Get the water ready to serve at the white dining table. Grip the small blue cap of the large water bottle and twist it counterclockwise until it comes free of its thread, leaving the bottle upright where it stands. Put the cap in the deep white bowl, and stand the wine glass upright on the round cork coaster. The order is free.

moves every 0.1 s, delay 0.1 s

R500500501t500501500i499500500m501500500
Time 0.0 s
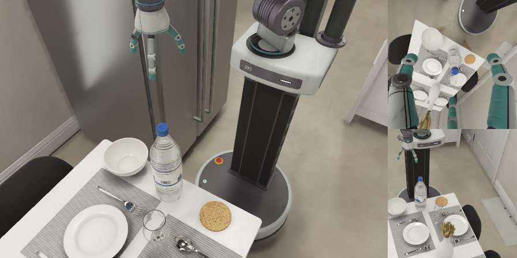C547 R479606405501600500585500448119t500431623i559534623m441534623e526534433

R500501500500505500500t500512500i490494500m510494500
R500502497500512500500
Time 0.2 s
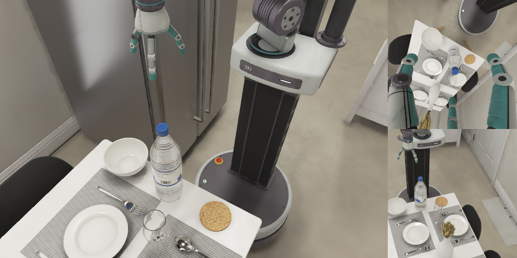C547 R479606405501600500584500445117t500435624i557533624m443533624e526534433

R500504494500524500500t500511499i491495499m509495499
R500507490500538500500t500507499i491495499m509495499
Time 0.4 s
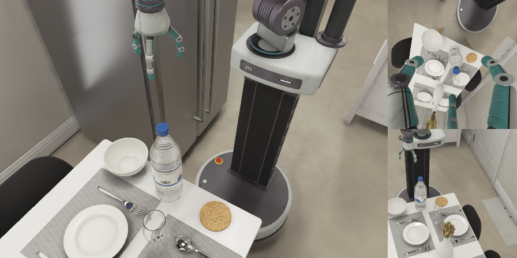C547 R479607404501600500574500433100t500443623i549528623m451528623e526535433

R501509488500548500500t500506500i490494500m510494500
R501510487500553500500t500505500i489494500m511494500
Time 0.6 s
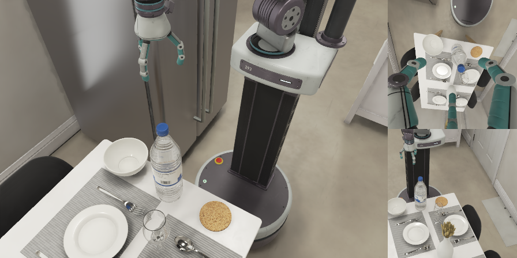C547 R479609401501600500548500412089t500447623i544525623m456525623e525536431

R501510488500555500500t500505500i489494500m511494500
R501510488500556500500t500506500i490494500m510494500
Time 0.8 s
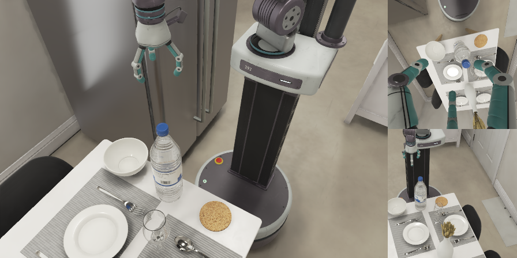C547 R480611398501600501510501401077t500450623i537522623m463522623e524537429

R501510489500556500500t500508500i496497500m504497500
R501510489500556501500t500509500i496498500m504498500
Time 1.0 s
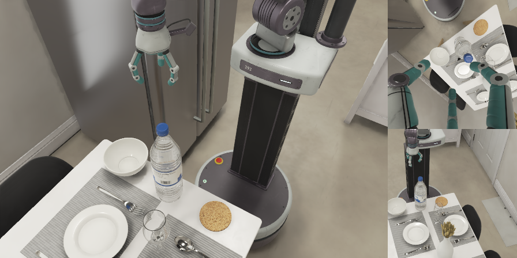C547 R480613396501600501470501405067t500455623i533519623m467519623e524538428

R500510490499556501500t500509500
R500510491500556500500t500499500
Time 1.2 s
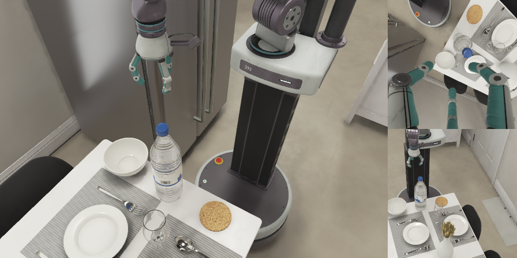C547 R480616394500600500435500424062t500460623i532518623m468518623e523539426

R501509491500556500500t500508499i486492497m514492497
R501510491500556500500t500504500i499499500m501499500
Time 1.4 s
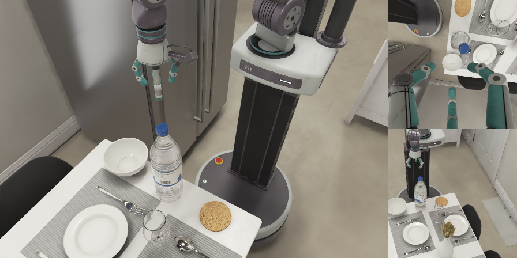C547 R480618391501600501410501455057t500461623i529517623m471517623e522540424

R501510492499557501500t500514498i487492496m513492496
R500509493499557501500t500501500i505503501m495503501
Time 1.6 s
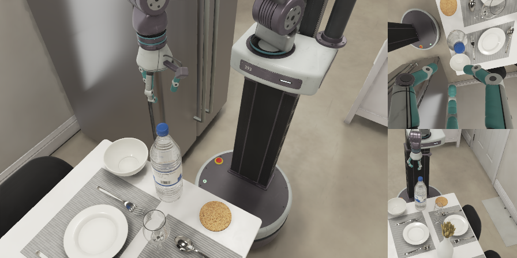C547 R480620390500600500400500495047t500467623i525514622m475514622e522541423

R500509494500557500500i505503501m495503501
R500510494500557500500t500495501
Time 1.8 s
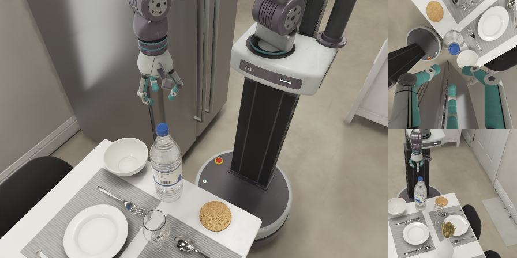C547 R480622388500600500406500535048t500468622i526515622m474515622e521542422

R501510494499557500500
R501510494499558500500
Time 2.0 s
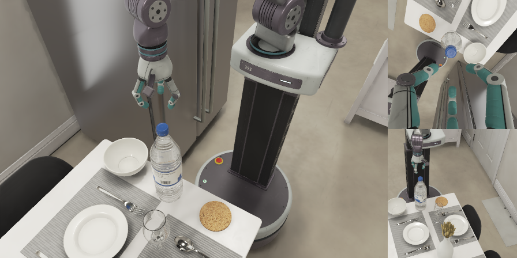C547 R481624387500600500428500570054t500466623i529517623m471517623e520543421

R501509495499558500500
R500510496499558500500
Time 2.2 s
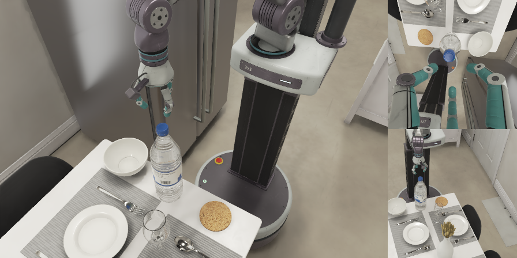C547 R481626385500600500463500593055t500465623i530517623m470517623e520544420

R500510497499556500500
R500509497500554500500
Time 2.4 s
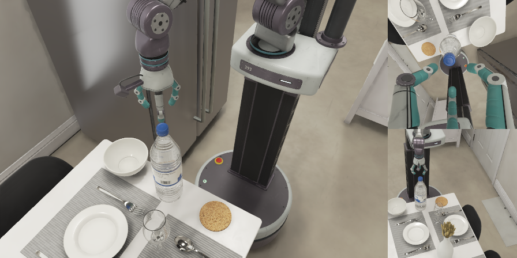C547 R481628384500600500503500600055t500465623i530517623m470517623e519545419

R500507498500545500500
R500505499500532500500
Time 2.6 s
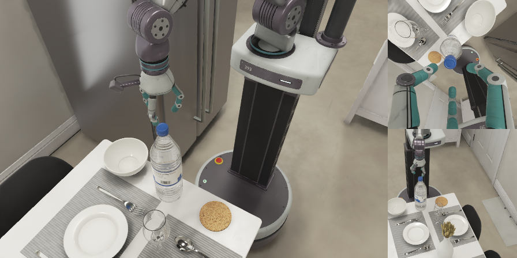C547 R481630384500600500536500593055t500465623i530517623m470517623e519546418

R500503500500518500500
hold
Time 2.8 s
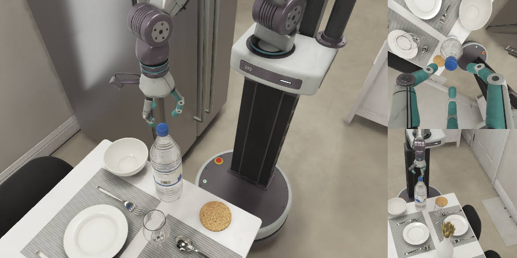C547 R481631383500600500550500587055t500465623i530517623m470517623e519546417

hold
hold
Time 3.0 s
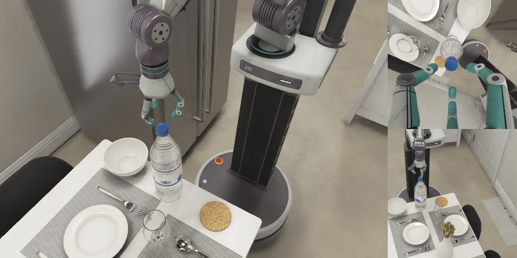C547 R481631383500600500551500586055t500465623i530517623m470517623e519546417

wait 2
R500499502
hold
R500499502
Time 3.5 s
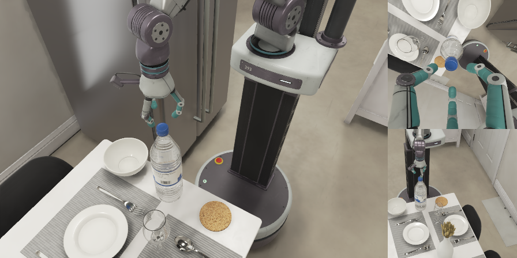C547 R481631384500600500550500586055t500465623i530517623m470517623e519546417

hold
hold
R501509500t500505500i496498500m504498500
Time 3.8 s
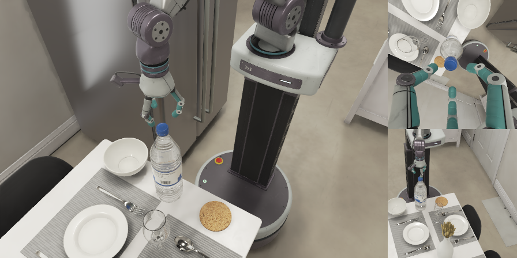C547 R481631384500600500550500586055t500465623i530517623m470517623e519546418

R502519499
R501524499t500505500i496498500m504498500
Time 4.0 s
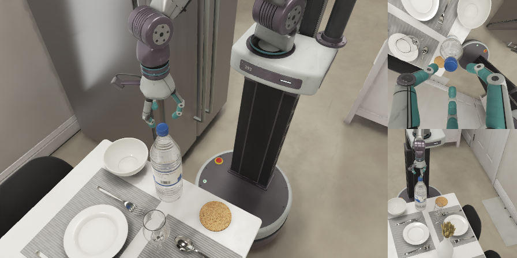C547 R481634383500600500550500586050t500469623i527516623m473516623e518547416

R500522500t500505500i496498500m504498500
R500517501t500505500i496498500m504498500
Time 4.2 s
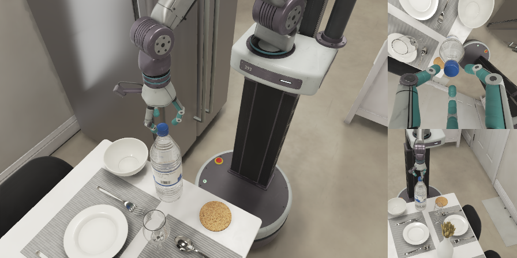C547 R481639383500600500550500586045t500471623i526515623m474515623e516549415

R500511501t500505500i496498500m504498500
R500505501t500505500i496498500m504498500
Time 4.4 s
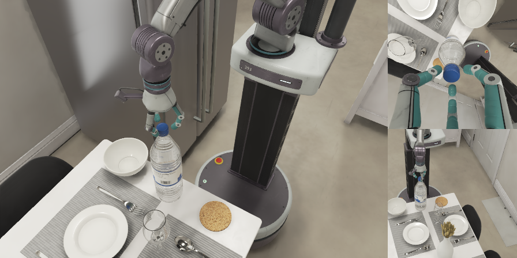C547 R481642383500600500550500586039t500475623i523513623m477513623e516550414

Rt500505500i496498500m504498500
Rt500505500i496498500m504498500
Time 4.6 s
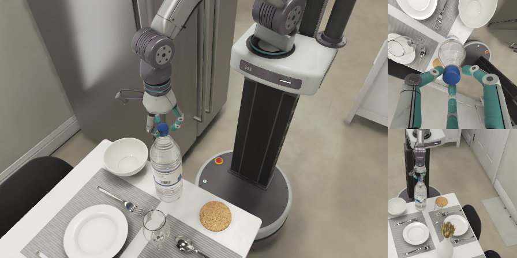C547 R481642383500600500550500586034t500477623i521512623m479512623e516551414

Rt500499500i496498500m504498500
Rt500499500i496498500m504498500
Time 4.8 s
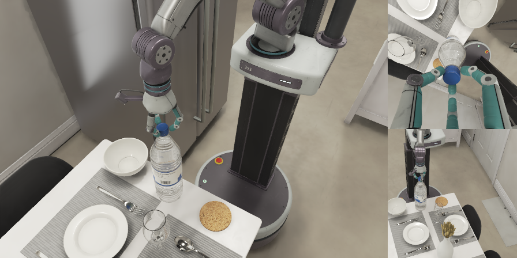C547 R481642383500600500550500586031t500478623i519511623m481511623e516551414

Ri496498500m504498500
Ri496498500m500500499
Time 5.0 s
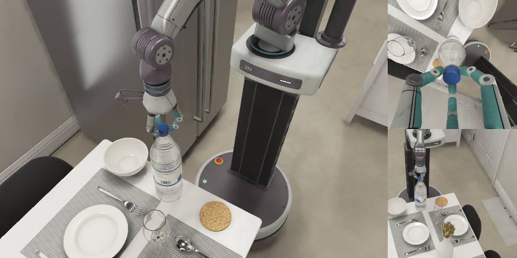C547 R482642383500600500550500586030t500476623i517510624m482510624e516551414

Rt500507498i493496497m508496497
R500500501t500518492i479488487m521488487
Rt500523489i474485482m527485483
R500501501t500521490
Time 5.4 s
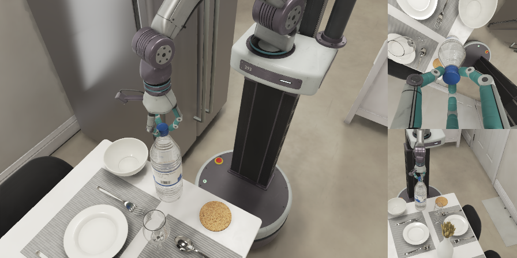C547 R481643383500600500550500586025t500479623i516509623m483510622e516551414

R500503501t500520490
R500506501
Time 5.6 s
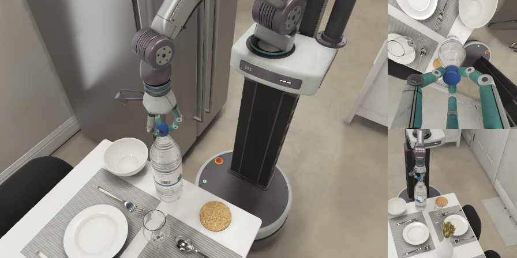C547 R481643383500600500550500586025t500480623i516509622m483510622e515551414

R500508501t500522488i473485480m528484480
R500510501500500500500t500525486i470483476m531483476
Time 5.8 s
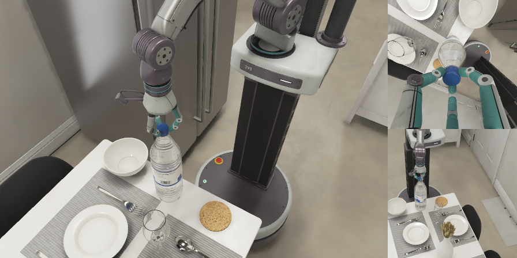C547 R481643383500600500551500586025t500480622i515509622m483510622e515551414

R500511501t500527484i468482474m533481473
R500511501
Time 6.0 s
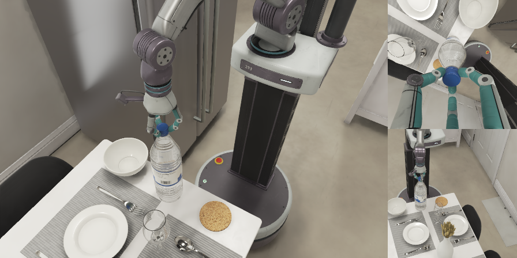C547 R481644383499600499551501586024t500480622i515509621m483510622e515551414

Rt500527484
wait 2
R500511501501498499500
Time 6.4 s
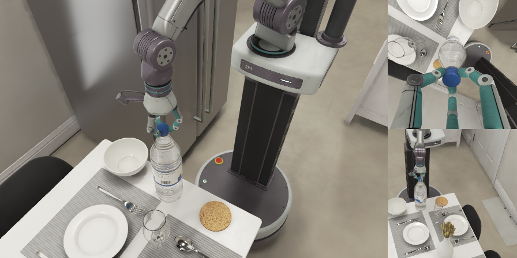C547 R481644383499600499551501586024t500480622i515509621m483510622e515551414

R499511500501496499500
R499511500501492499500
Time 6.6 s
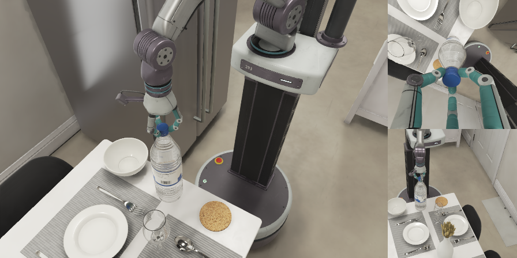C547 R481644383499600499549501587024t500480622i515509621m483510622e515551414

R499511500501486500500
R498511500500480500500
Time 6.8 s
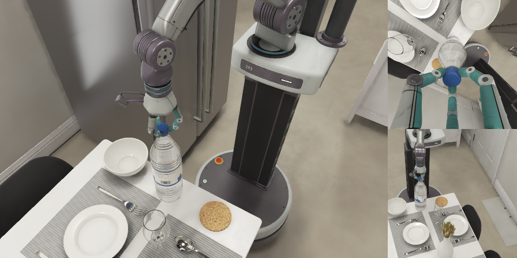C547 R482644383499600499541501591024t500480622i515509621m484509621e515552414

R498511500501476500500
R499511499501471499500
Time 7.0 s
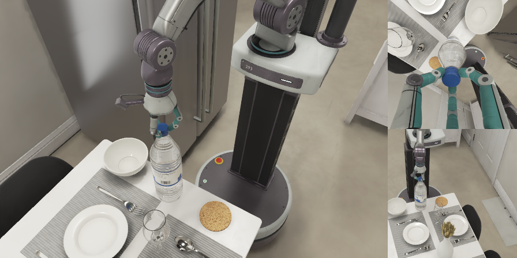C547 R481644383499600499526501597024t500480622i515509621m484509621e515552414

R499511499501466499500
R499510499501461499500
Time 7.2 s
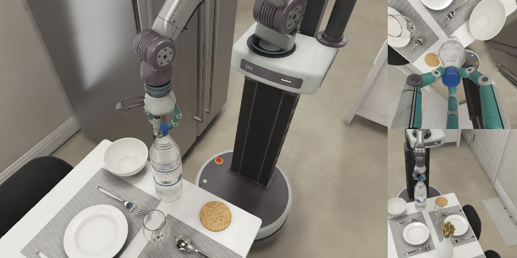C547 R481644383499600499504501600024t500480622i515509621m484509621e515552414

R499510499501456500500
R499510499501450500500
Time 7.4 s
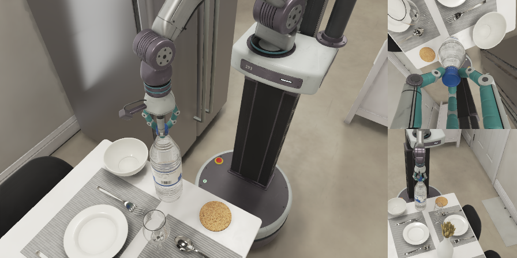C547 R481644383499600499474501596024t500480622i515509621m484509621e515552414

R499509498501445500500
R500508498502442500500
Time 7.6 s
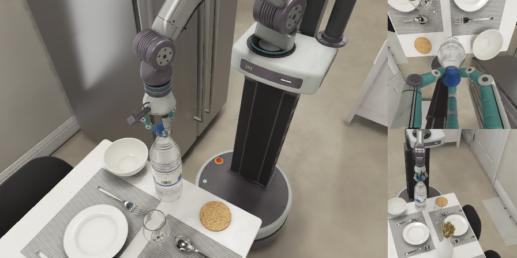C547 R481644383499600499440500580024t500480622i515509621m484509621e515552414

R500507498502442500500
R500507499501442500500
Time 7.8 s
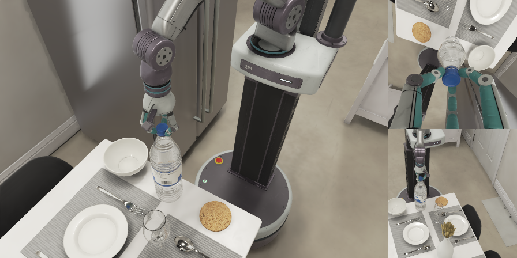C547 R481643383499600499413500549024t500479622i515509621m484509621e515552414

R501506499501442500500
R501505499501442500500
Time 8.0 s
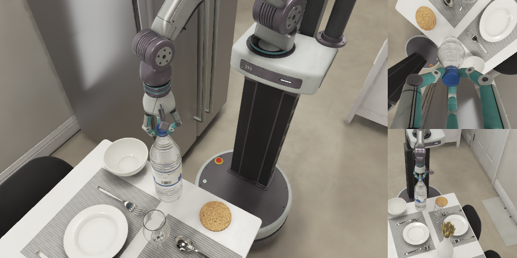C547 R481643383499600499400499510024t500480622i515509621m484509621e515551414

R501504499501442500500
R501504500501442500500
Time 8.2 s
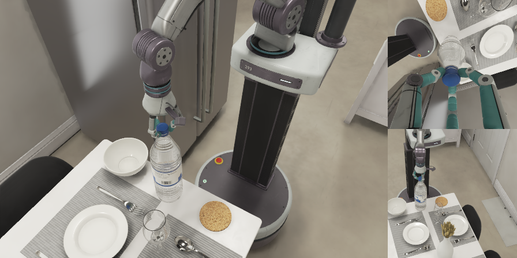C547 R481643382499600499405499469024t500479622i515509621m484509621e515551414

R502503500501442500500
R502503500501442500500
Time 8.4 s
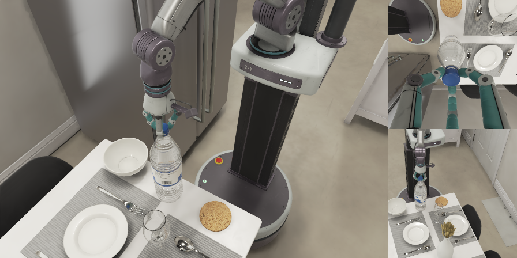C547 R481643382500600500425499434024t500479622i515509621m484509621e516551414

R501503501501443500500
R501502501500443500500
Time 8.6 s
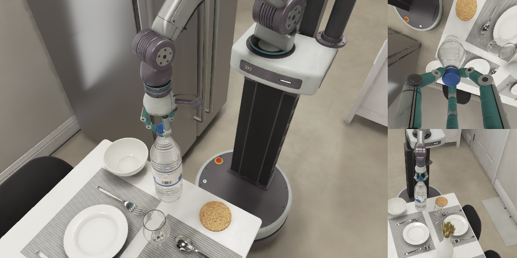C547 R482643382500600500458500409024t500479622i515509621m484509621e516551414

R501503501500442500500
R501503502500442500500
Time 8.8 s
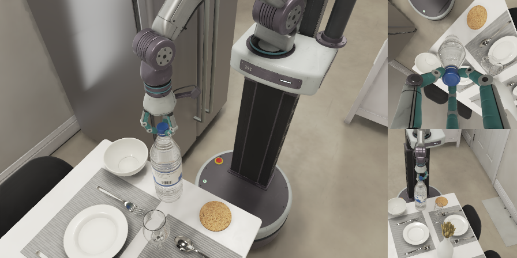C547 R482643382500600500498500400024t500479622i515509621m484509621e516551414

R501503502500442500500
R501503502500442500500
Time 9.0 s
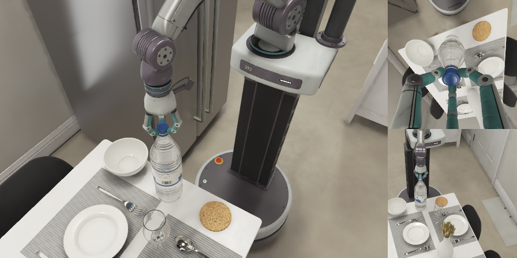C547 R482643382500600500538500407024t500479622i515509621m484509621e516551414

R501503502500442500500
R500503503501443500500
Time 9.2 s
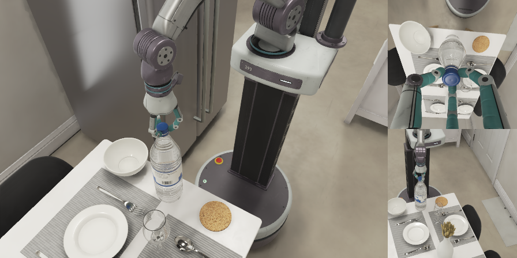C547 R482643382500600500572500430024t500479622i515509621m484509621e516551414

R500502503501443500500
R500501502501442500500
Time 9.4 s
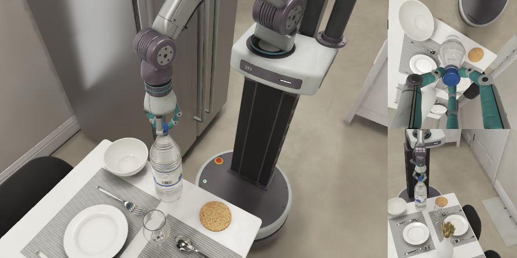C547 R482643383500600500593500464024t500479622i515509621m484509621e516551414

R499500502500444500500
R499498502500451500500
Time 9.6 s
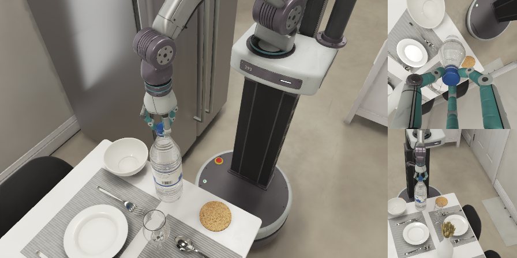C547 R482642383500600500600500504024t500479622i515509621m484509622e516551414

R499495502500462500500
R499494502500478500500
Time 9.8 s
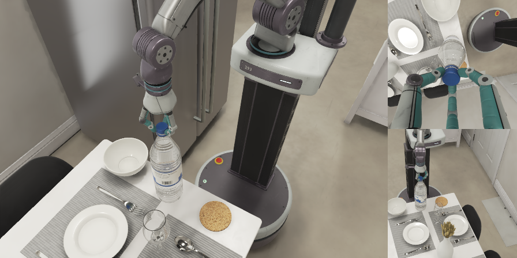C547 R482642383500600500595500532024t500479622i515509621m484509622e516550414

R500495502
R500497501t500526486i471483478m530483477
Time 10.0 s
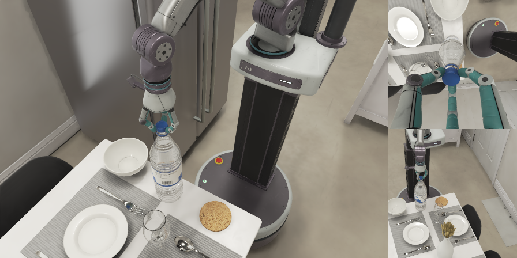C547 R482641383500600500592500539024t500479622i515509621m484509622e516550415

R500498501500500500500t500520490i477487485m524486484
hold
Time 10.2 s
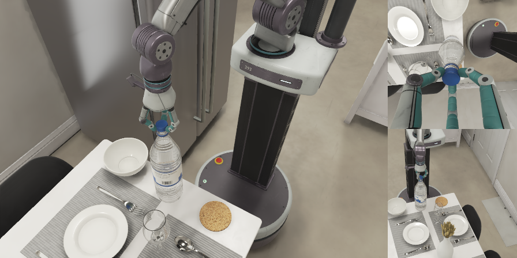C547 R482640383500600500592500539025t500479622i515509622m484509622e516550415

hold
R500493501t500519491i478488486m523487486
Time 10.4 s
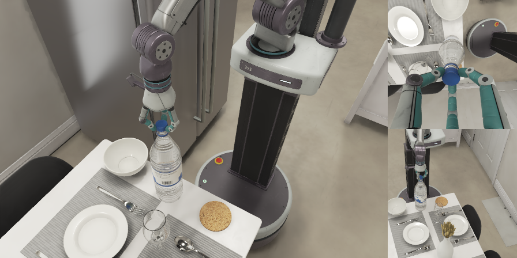C547 R482640383500600500592500539025t500479622i515509622m484509622e516550415

R498485503t500517493i481489489m520488489
R488478510499504501500t500515494i483490491m518489490
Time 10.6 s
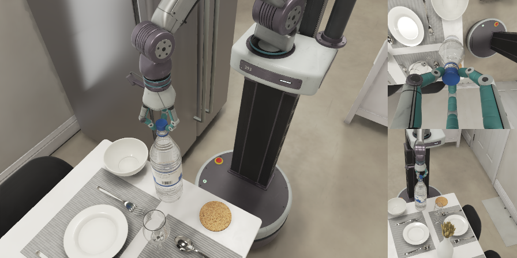C547 R481637383500600500592500539025t500479622i515509622m484509622e517548416

R477478518499508501500t500514495i484491492m517490491
R464496526498511502500i485492492m516490491
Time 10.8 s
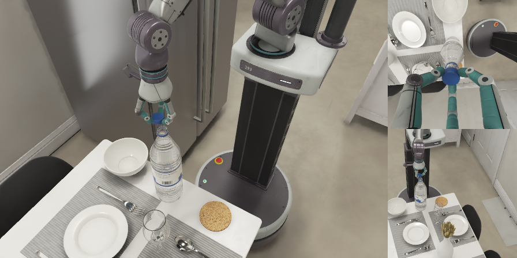C547 R477632386499600499594501534026t500478623i515509622m484509622e516547419

R458521530498513503500t500514494m516490491
R461542527498511503500t500515493i483490490m518489489
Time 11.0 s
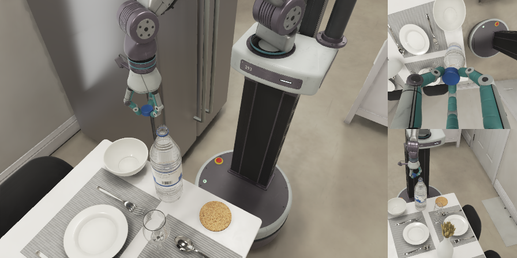C547 R468636392497600498597503525026t500478623i515509622m484509622e511550421

R469554522498509503500t500517492i482489489m519488488
R474560518498507503500m520488488
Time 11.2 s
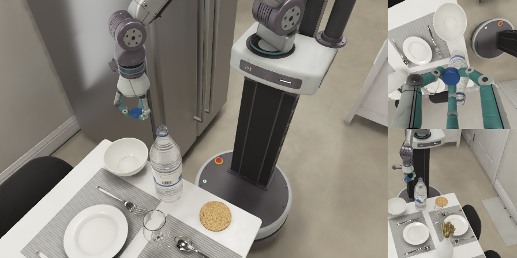C547 R461647396495600497598505519025t500479623i515509622m484509622e505556422

R477561517498507504500
R477562517498506504500m519488489
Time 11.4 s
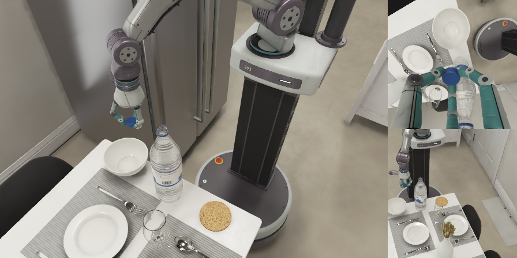C547 R456659400493600496599507514025t500479623i515509622m484509622e499564422

R478562517498506504500
R479563515498505504500
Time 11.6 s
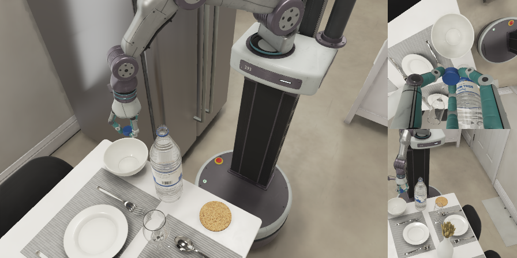C547 R452672403491599496599510510025t500479623i515509622m484509622e494574423

R481564513498505504500
R486563511499504503500
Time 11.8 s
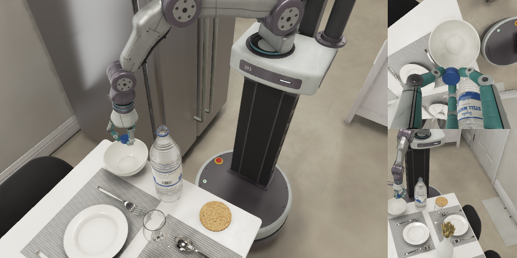C547 R448685405489599495599512506025t500479623i515509622m484509622e490586424

R490560509499503502500
R494552506499501502500
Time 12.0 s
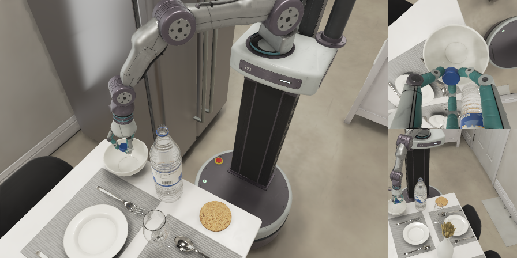C547 R445698407488599495599512504025t500479623i515509622m484509622e488599425

R497542503
R499532501
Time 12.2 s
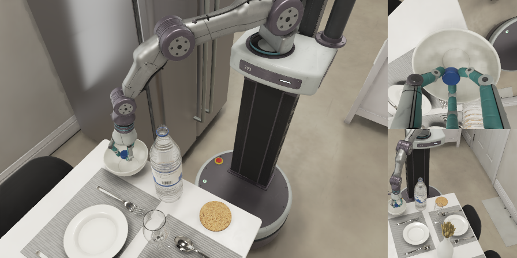C547 R444707408487599495599513504025t500479623i515509622m484509622e489608425

R500524501
R500517501t500513494i485491492m516490491
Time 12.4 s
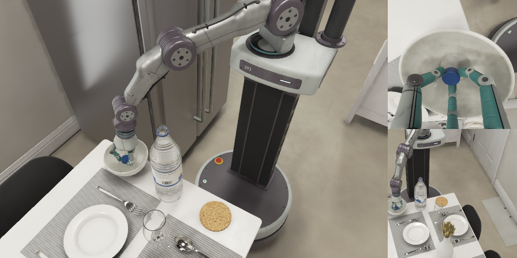C547 R444712408487599495599513504025t500479623i515509622m484509622e490615426

R500512500t500511496i488493494m513491493
R500506500m513491493
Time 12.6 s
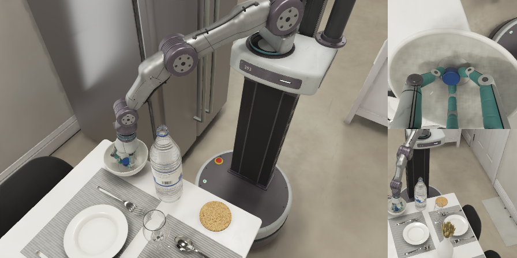C547 R444715408486599495599514504026t500478623i516509622m484509622e491619426

Rm513491493
R501500501500501501500m513491493
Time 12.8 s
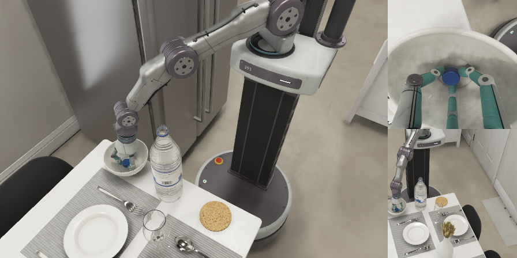C547 R444715408486599495599514504026t500478623i516509622m484509622e491619426

hold
R500500500500500500500
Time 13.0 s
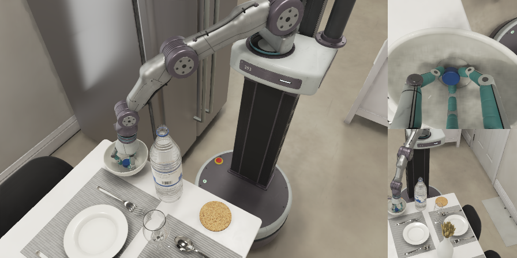C547 R444716408486599495599514503026t500478623i516509622m484509622e491619426

R500499500i488492494m513491493
Ri488492494m513491493
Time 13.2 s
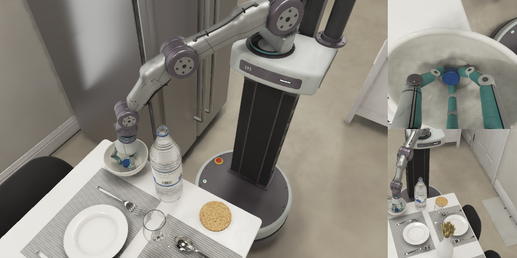C547 R444716408486599495599514503026t500478623i516509622m484509622e491619426

Ri488492494m513491493
Ri488492494m513491493
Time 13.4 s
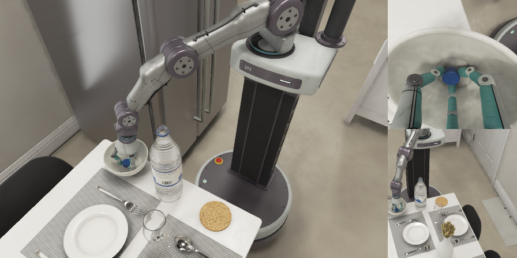C547 R444716408486599495599514503026t500478623i516509622m484509622e491619426

Ri488492494m513491493
R500500500i488492494m513491493
Rm513491493
Ri488492493m513491493
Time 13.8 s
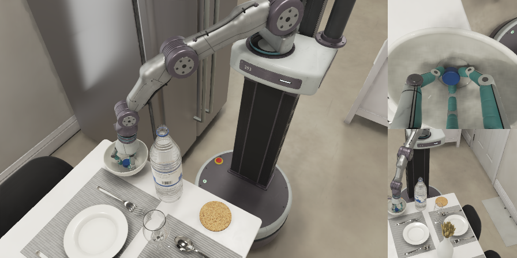C547 R444716408486599495599514503026t500478623i516509622m484509622e491619426

Ri488492493m513491493
Ri488492493m513491493
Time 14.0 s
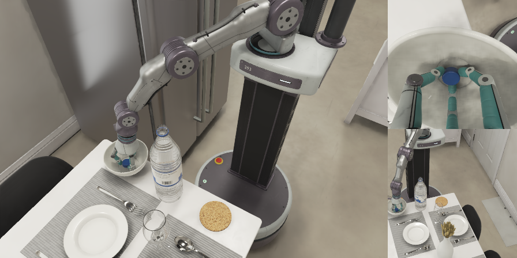C547 R444716408486599495599514503026t500478623i516509622m484509622e491619426

Ri488492494m513491493
R501499500t500506498i494496497m507495497
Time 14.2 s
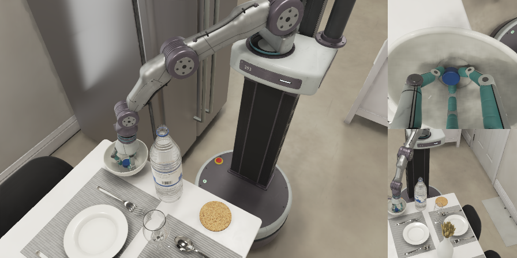C547 R444716408486599495599514503026t500478623i516509622m484509622e491620426

Rt500501500i500500501m501500500
R500498500t500498500i502501500m498501500
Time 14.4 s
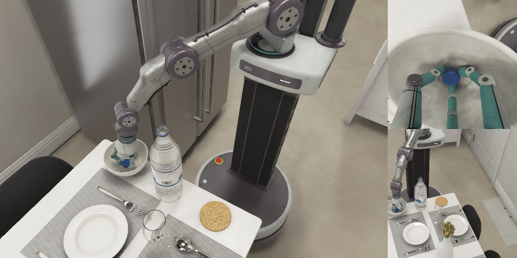C547 R444716408486599495599514503027t500478623i516509622m483510622e491619426

Rt500496500i503502500m497502500
Rt500492500i508505500m493504500
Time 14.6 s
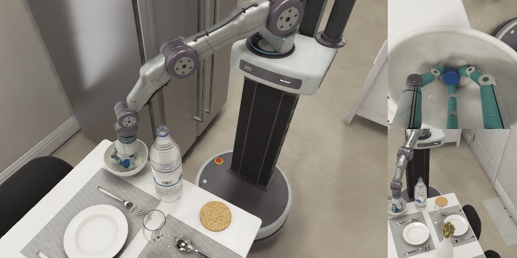C547 R444715408486599495599514503030t500476623i518510623m482511623e491619426

R501499501i508505500m492504500
R501495501t500497500m495503500
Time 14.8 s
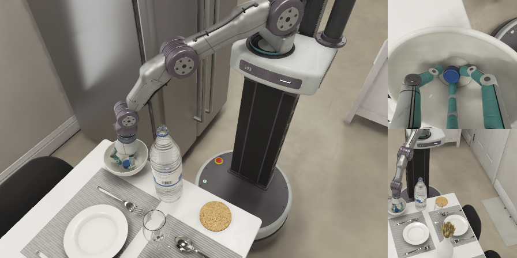C547 R444715408486599495599514503039t500472623i521512623m478512623e491619426

R501489500
R500477499500501500500t500490499i510506500m490506500
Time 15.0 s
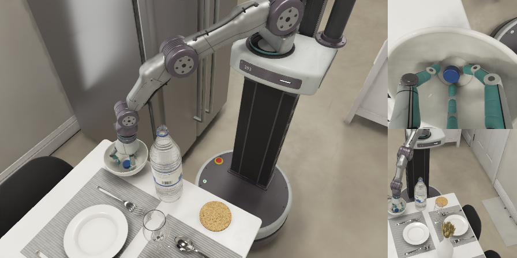C547 R444714408486599495599514503045t500470623i525515623m475514623e490616426

R501462499500502500500t500478499i519511500m480511500
R502449495499506500500t500474500i523513500m477514500
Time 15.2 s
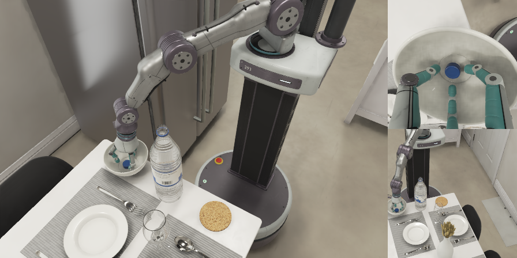C547 R444709407486599495599514502055t500465623i529517623m471517623e489607425

R503441489497513499500
R504438481496521499500
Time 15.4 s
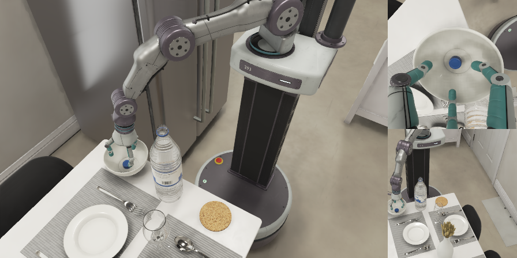C547 R444697406485599494599515497089t500448623i544525624m456525624e489595424

R506439474494528498500
R507442469493534498500
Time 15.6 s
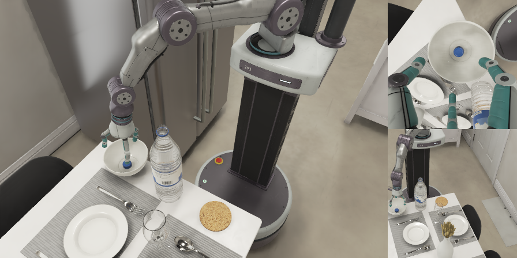C547 R445685402485599493597514480100t500443623i549528623m451528623e491584422

R507443465492538498500
R507445463491539497500
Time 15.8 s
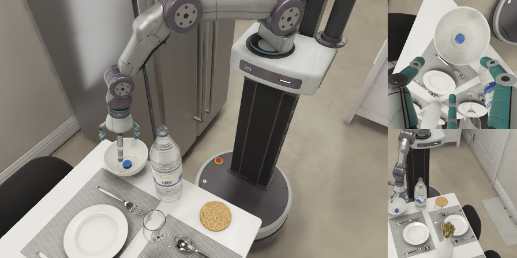C547 R446673395484598492589511455101t500443623i550529623m451529623e495576419

R508446461491540497500
R512451459490541496500
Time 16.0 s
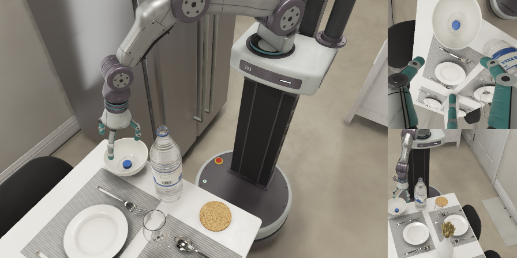C547 R447661387483598490573506431101t500443623i550529623m450529623e499571416

R516457456489542496500
R522468452488542495500
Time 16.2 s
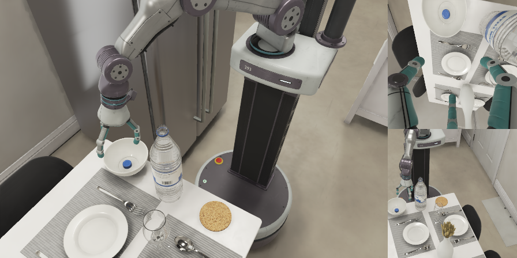C547 R450651379483598488549498413101t500443623i550529623m450529623e503567413

R529479448488541494500
R534491446488539494500
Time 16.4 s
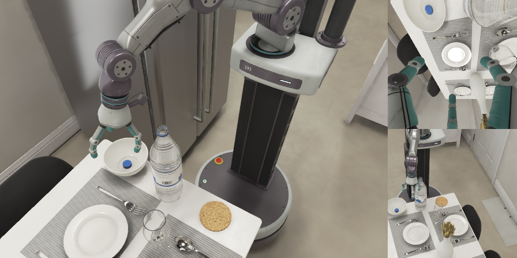C547 R455645369482597486521489403101t500443623i550529623m450529623e507566409

R537502446487536494500
R538511448487534494500
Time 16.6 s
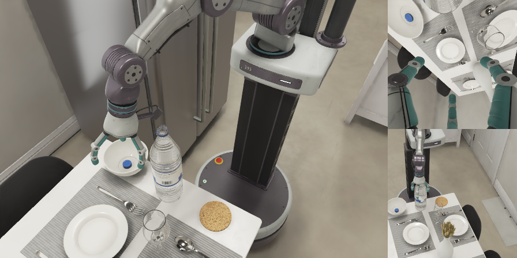C547 R462644357482597483493481402101t500443623i550529623m450529623e511567404

R539517449488532493500
R534527457490527493500
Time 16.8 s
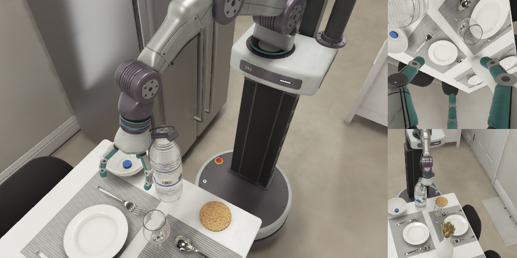C547 R469647347482596478469474409101t500443623i550529623m450529623e514570399

R524537470493519495500
R514538483495510497500
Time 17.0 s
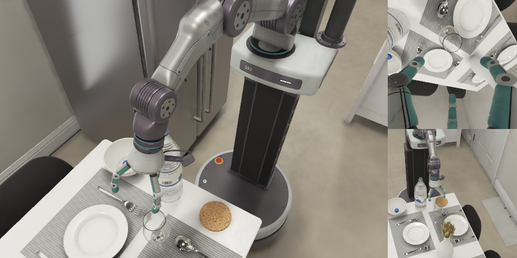C547 R476653338482595476452470418101t500443623i550529623m450529623e516576394

R506529493497504499500
R502516499499501500500
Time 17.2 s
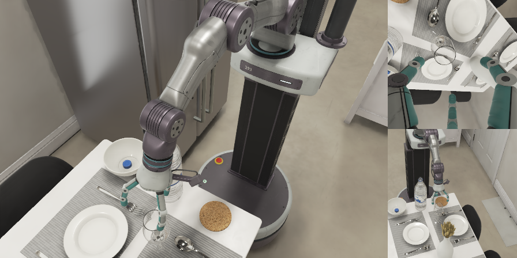C547 R478661335482595475446469421101t500443623i550529623m450529623e517580393

R500506501
hold
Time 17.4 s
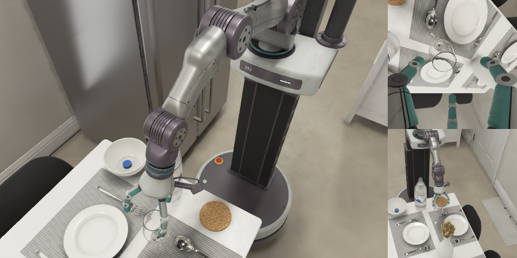C547 R478663335482595474446469422101t500443623i550529623m450529623e516582392

hold
hold
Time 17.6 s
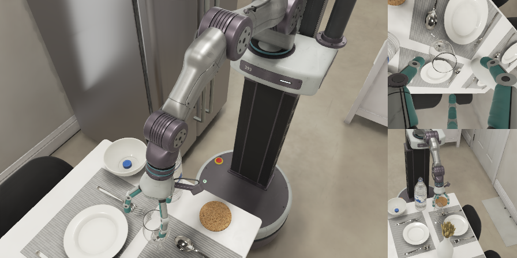C547 R478664335482595474446469422101t500443623i550529623m450529623e516582392

hold
hold
R499499503
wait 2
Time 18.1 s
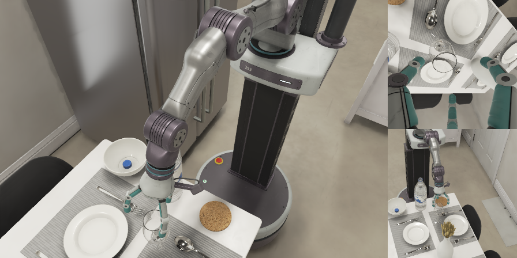C547 R478663336482595474446469422101t500443623i550529623m450529623e516581392

hold
R500507503t500506500i495497500m505497500
R500517504
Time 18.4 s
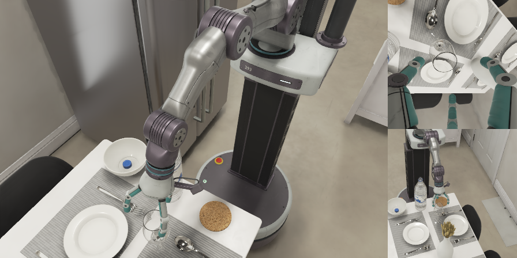C547 R478664336482595474446469422100t500444623i549528623m451528623e516582392

R499530503i495497500m505497500
R499539503
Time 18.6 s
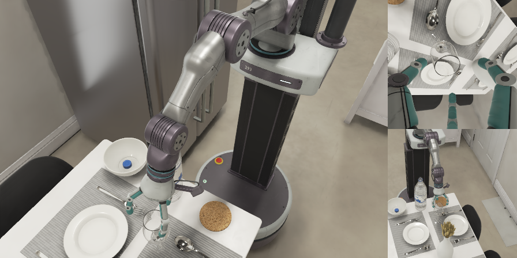C547 R478670336482595475446469422091t500448623i545526623m455526623e516586392

R499540502
R500536502t500498500i497498500m503498500
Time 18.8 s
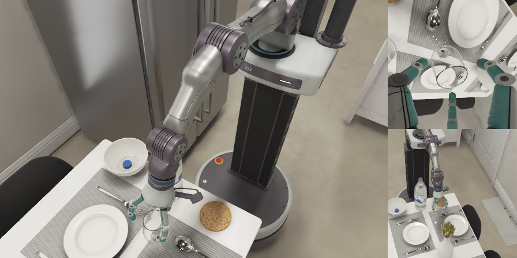C547 R478679337482595475446469422089t500448623i544526623m456526623e515593391

R500527501t500505500i489494500m510494500
R500518501t500501500i496498501m504498501
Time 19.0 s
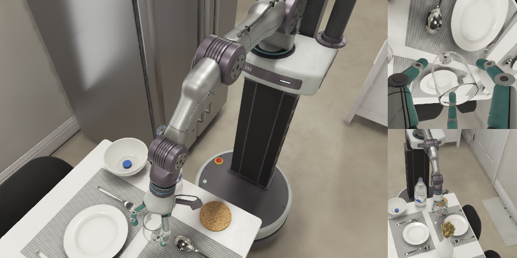C547 R478685337482595475446469422085t500448623i541524623m459524623e515599391

R500509501t500509500i489494500m511494500
Rt500503500i496497500m504497500
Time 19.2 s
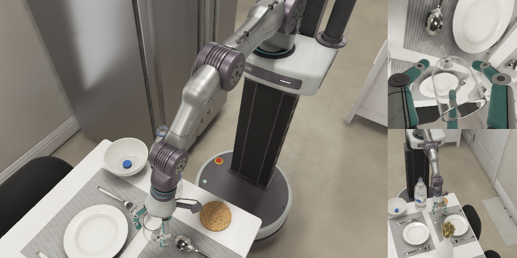C547 R478688337482595475446469422077t500451623i537522623m462522623e515601391

Rt500503500
Rt500502500i496497500m504497500
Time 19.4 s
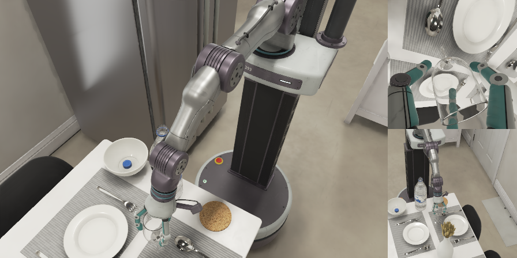C547 R478688337482595474446469422069t500455623i534519623m466519623e515601391

Rt500503500
Rt500504500i499500500m501499500
Rt500504500m499500500
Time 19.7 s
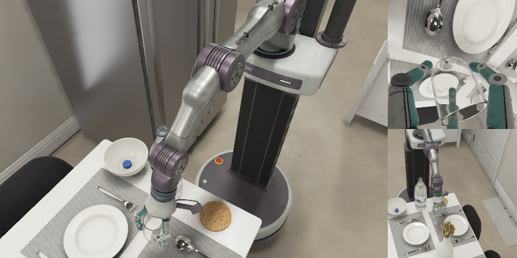C547 R478688336482595474446469422066t500457623i533519623m467519623e515601391

Rt500505500
Rt500505500
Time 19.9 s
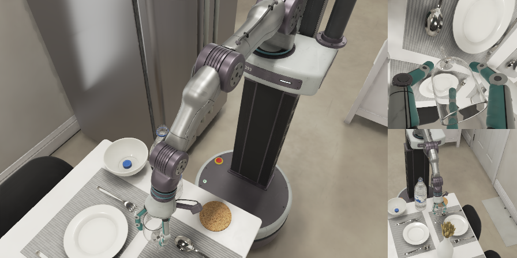C547 R478688337482595474446469422066t500459623i534519623m466520623e515601391

Rt500505500
Rt500504499i494497499m506497499
Rt500510498i485491497m515491497
Rt500517496i477487493m523487493
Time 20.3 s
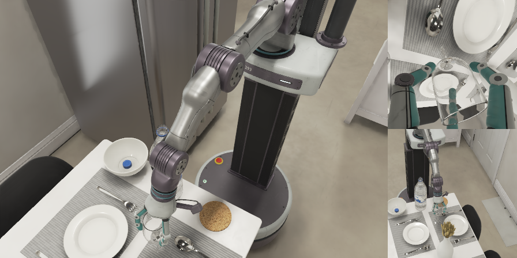C547 R478688337482595475446469422061t500462623i532518623m468519623e515601391

Rt500518495i477487492m523487492
R500495501m523487492
R500490501t500517496
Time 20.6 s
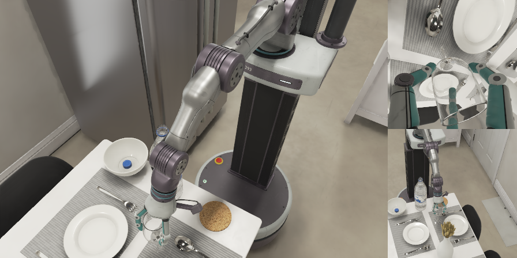C547 R478688336482595475446469422061t500463623i532518623m468519623e515601391

R500484502
R500480502i478488493
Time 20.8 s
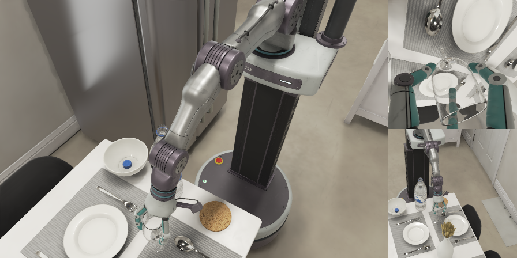C547 R478685336482595474446469422061t500463623i531518623m467519623e515598391

R499477502
R500477501
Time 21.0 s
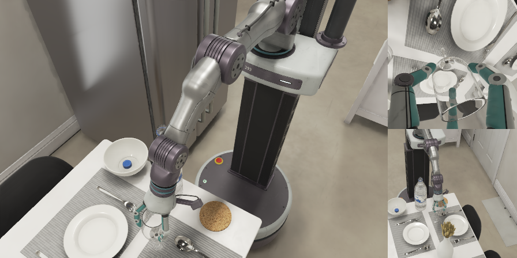C547 R478680337482595474446469422061t500463623i531518623m467519623e515594391

R500485502
R500494502
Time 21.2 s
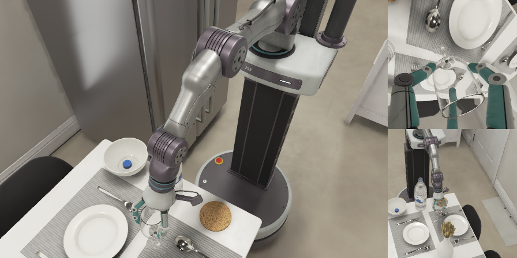C547 R478677337482595474446469422061t500463623i531518623m467519623e515591391

hold
hold
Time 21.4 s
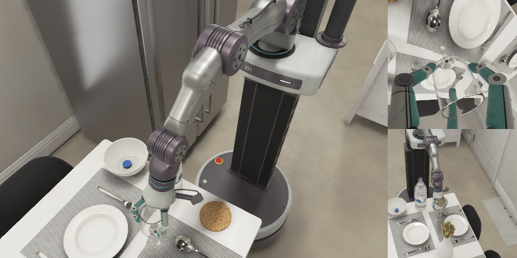C547 R478677337482595475446469422061t500463623i531518623m467519623e515591391

R504499503
R509498506
R518498512500499500500i478489493
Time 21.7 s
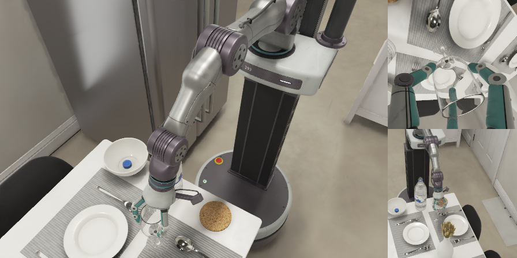C547 R479677337482595474446469422061t500463623i531518623m467519623e516588391

R525497516500497500500i478489493
R531497519500496500500i478489493
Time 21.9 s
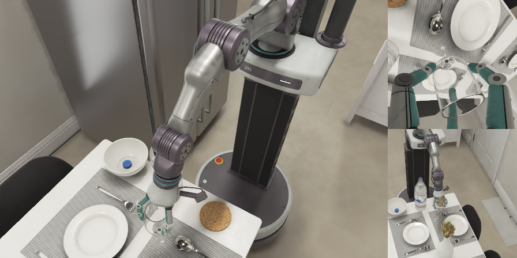C547 R483676340482595474447469421061t500463623i531518623m467519623e517583391

R534498521500496500500i478489493
R535499522500496499500i478489493
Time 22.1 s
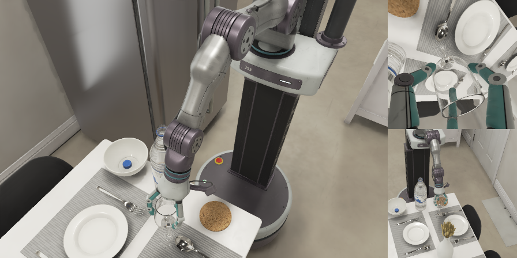C547 R490676344483595473450468420061t500463623i531518623m467519623e520577392

R536499521501495499500i478490493
R536499521501495499500i478490493
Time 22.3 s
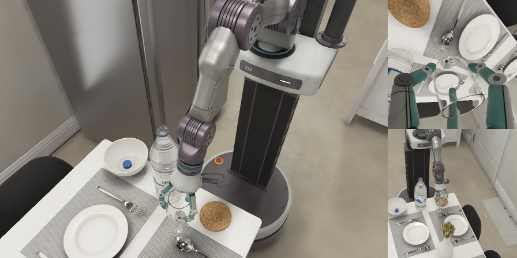C547 R497676348484595473452468418061t500463623i531518623m467519623e523572392

R536500521500495500500i478490493
R536502521500494500500i478490493
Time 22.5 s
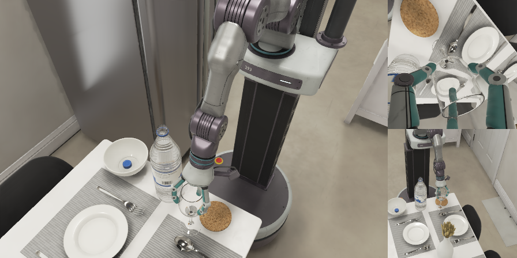C547 R504676352485595472455469416061t500463623i531518623m467519623e526569392

R534506520500494500500i478490493
R527513516500496499500i478490493
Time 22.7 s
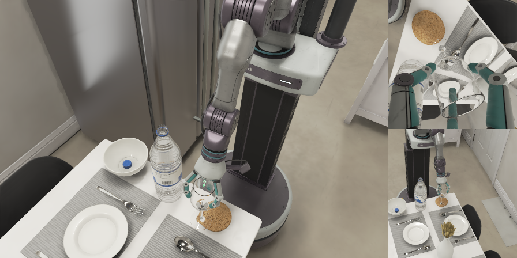C547 R512676357486595471459468415061t500463623i531518623m467519623e528568391

R519519511501497499500i478490493
R510519506i478490493
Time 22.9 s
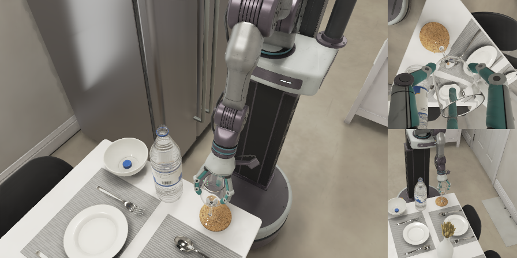C547 R517680360487595471461468414061t500463623i531518623m467519623e530570389

R504516503500499500500i478490493
R501512502i478490493
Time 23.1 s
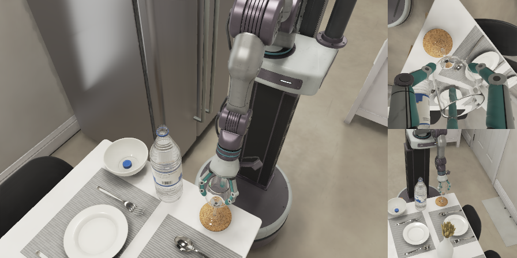C547 R518684360488595472462469413061t500463623i531518623m467519623e530574388

R500508502i478490493
Ri478491493
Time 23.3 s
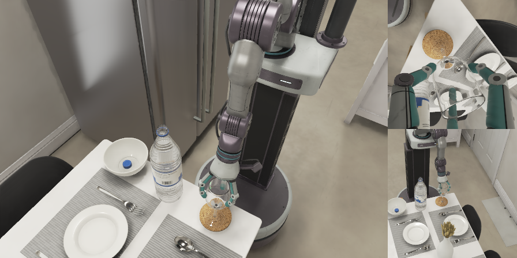C547 R518685360487595471462468413060t500464623i531518622m466519623e530574387

R500507501
hold
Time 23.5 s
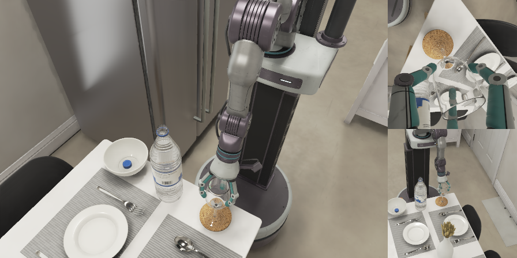C547 R518685361487595470462468413060t500464622i531518622m466519623e529574387

hold
Rt500512498i484491496m518489496
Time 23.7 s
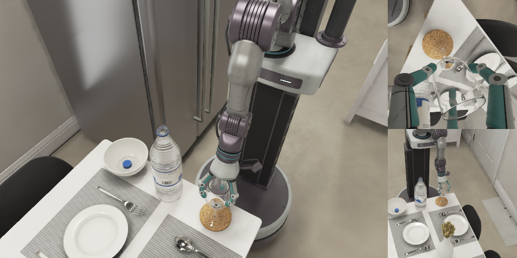C547 R518685360487595471462468413060t500464622i531518622m466519623e529574387

R501506501t500504499i494497499m507496499
Rt500499500i501500500m499500500
R500505501t500496500i503501500m498501500
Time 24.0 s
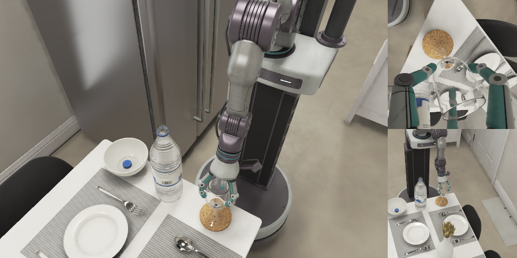C547 R519685360487595471462468413062t500464622i531518622m465520623e530575387

Rt500494500i504502500m497502500
Rt500483500i516509500m487507500
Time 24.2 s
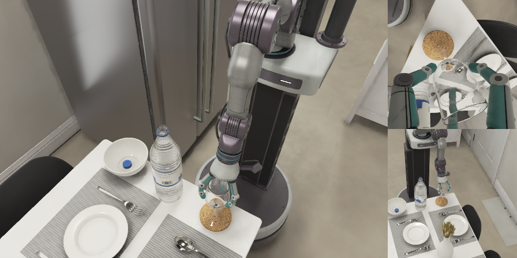C547 R519687360487595471462468413066t500462622i533519622m463521623e529576387

R500499502t500481501i519511501m480512500
R500498502t500484501m485509500
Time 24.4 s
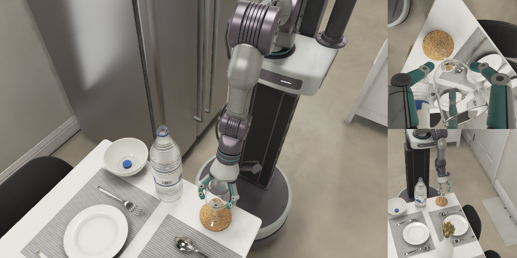C547 R519687360488595471462469413083t500453623i540523623m456525623e529576387

R500494501i507504500m495503500
R500489501i502501500m502499500
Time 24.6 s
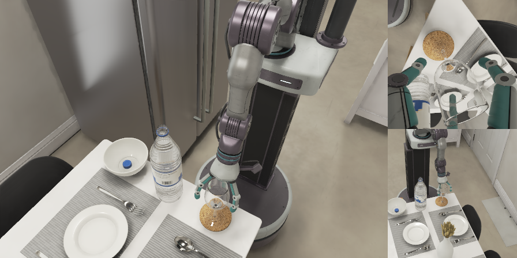C547 R519686361488595471462469413106t500442623i551529623m445531623e530575387

R499480501t500499500
R499471501
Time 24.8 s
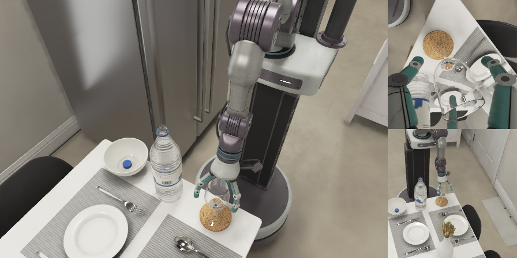C547 R519684360488595471462469413106t500441623i551530623m447530623e530571389

R499460502
R500453502
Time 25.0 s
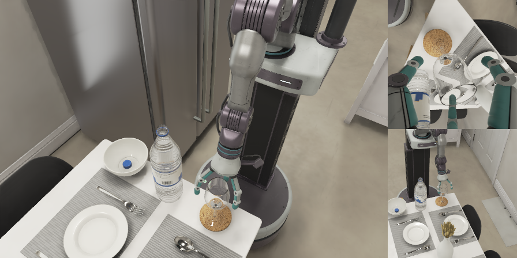C547 R519677360487595471462468413106t500440623i552530623m448530623e531564392

R500450501
R499451501
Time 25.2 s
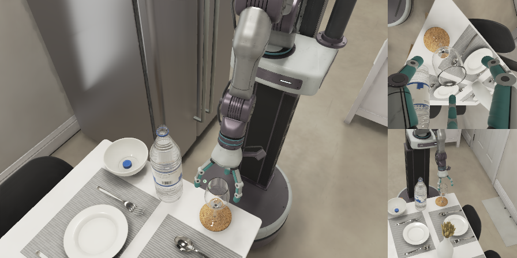C547 R519666360487595471462468413106t500440623i552530623m448530623e534556396

R499457501
R499465501
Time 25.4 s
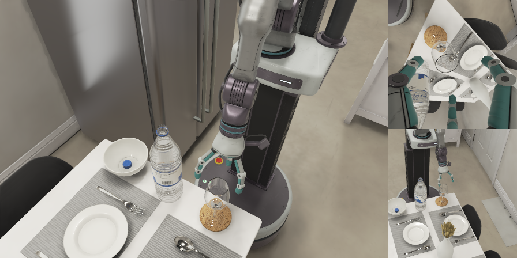C547 R519656360487595471462468413106t500440623i552530623m448530623e536549402

R499475501
R499485501
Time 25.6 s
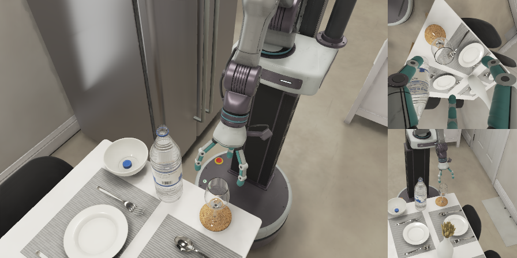C547 R519650360487595471462468413106t500440623i552530623m448530623e537545405

R499493501
hold
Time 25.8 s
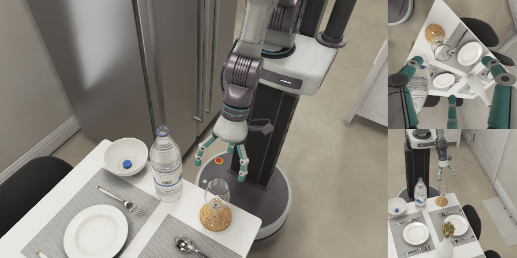C547 R519647360488595471462469413106t500440623i552530623m448530623e538544406

hold
hold
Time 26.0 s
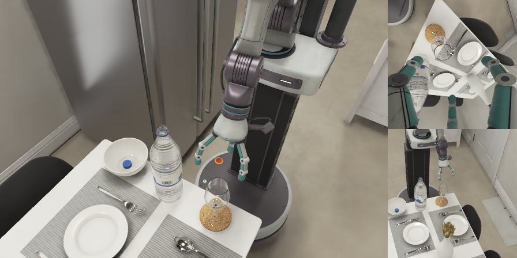C547 R519647360488595471462469413106t500440623i552530623m448530623e538544406

R499500501
hold
R499500500
hold
R499500501
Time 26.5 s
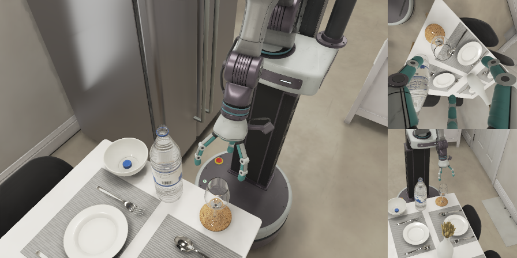C547 R519647360488595471462469413106t500440623i552530623m448530623e538544406

hold
hold
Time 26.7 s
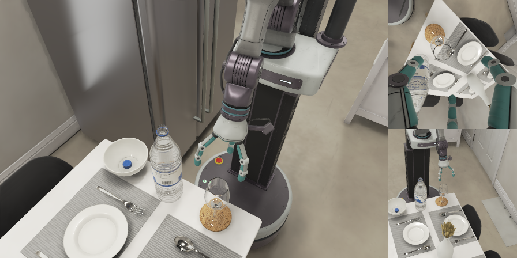C547 R519647360488595471462469413106t500440623i552530623m448530623e538544406

hold
hold
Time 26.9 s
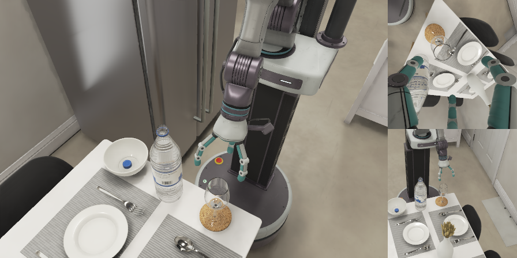C547 R519647360488595471462469413106t500440623i552530623m448530623e538544406

hold
hold
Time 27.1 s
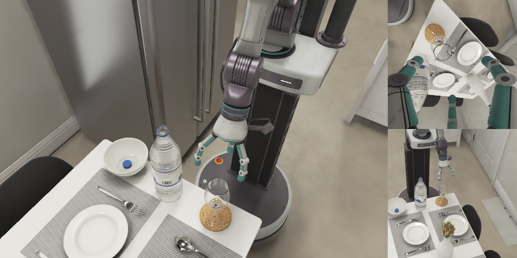C547 R519647360488595471462469413106t500440623i552530623m448530623e538544406

hold
hold
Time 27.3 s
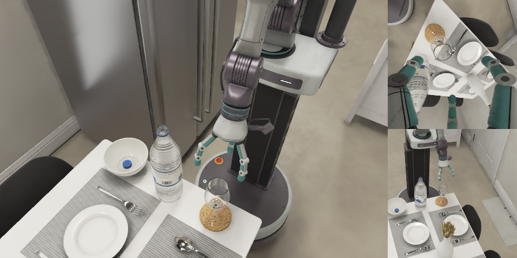C547 R519647360488595471462469413106t500440623i552530623m448530623e538544406

done
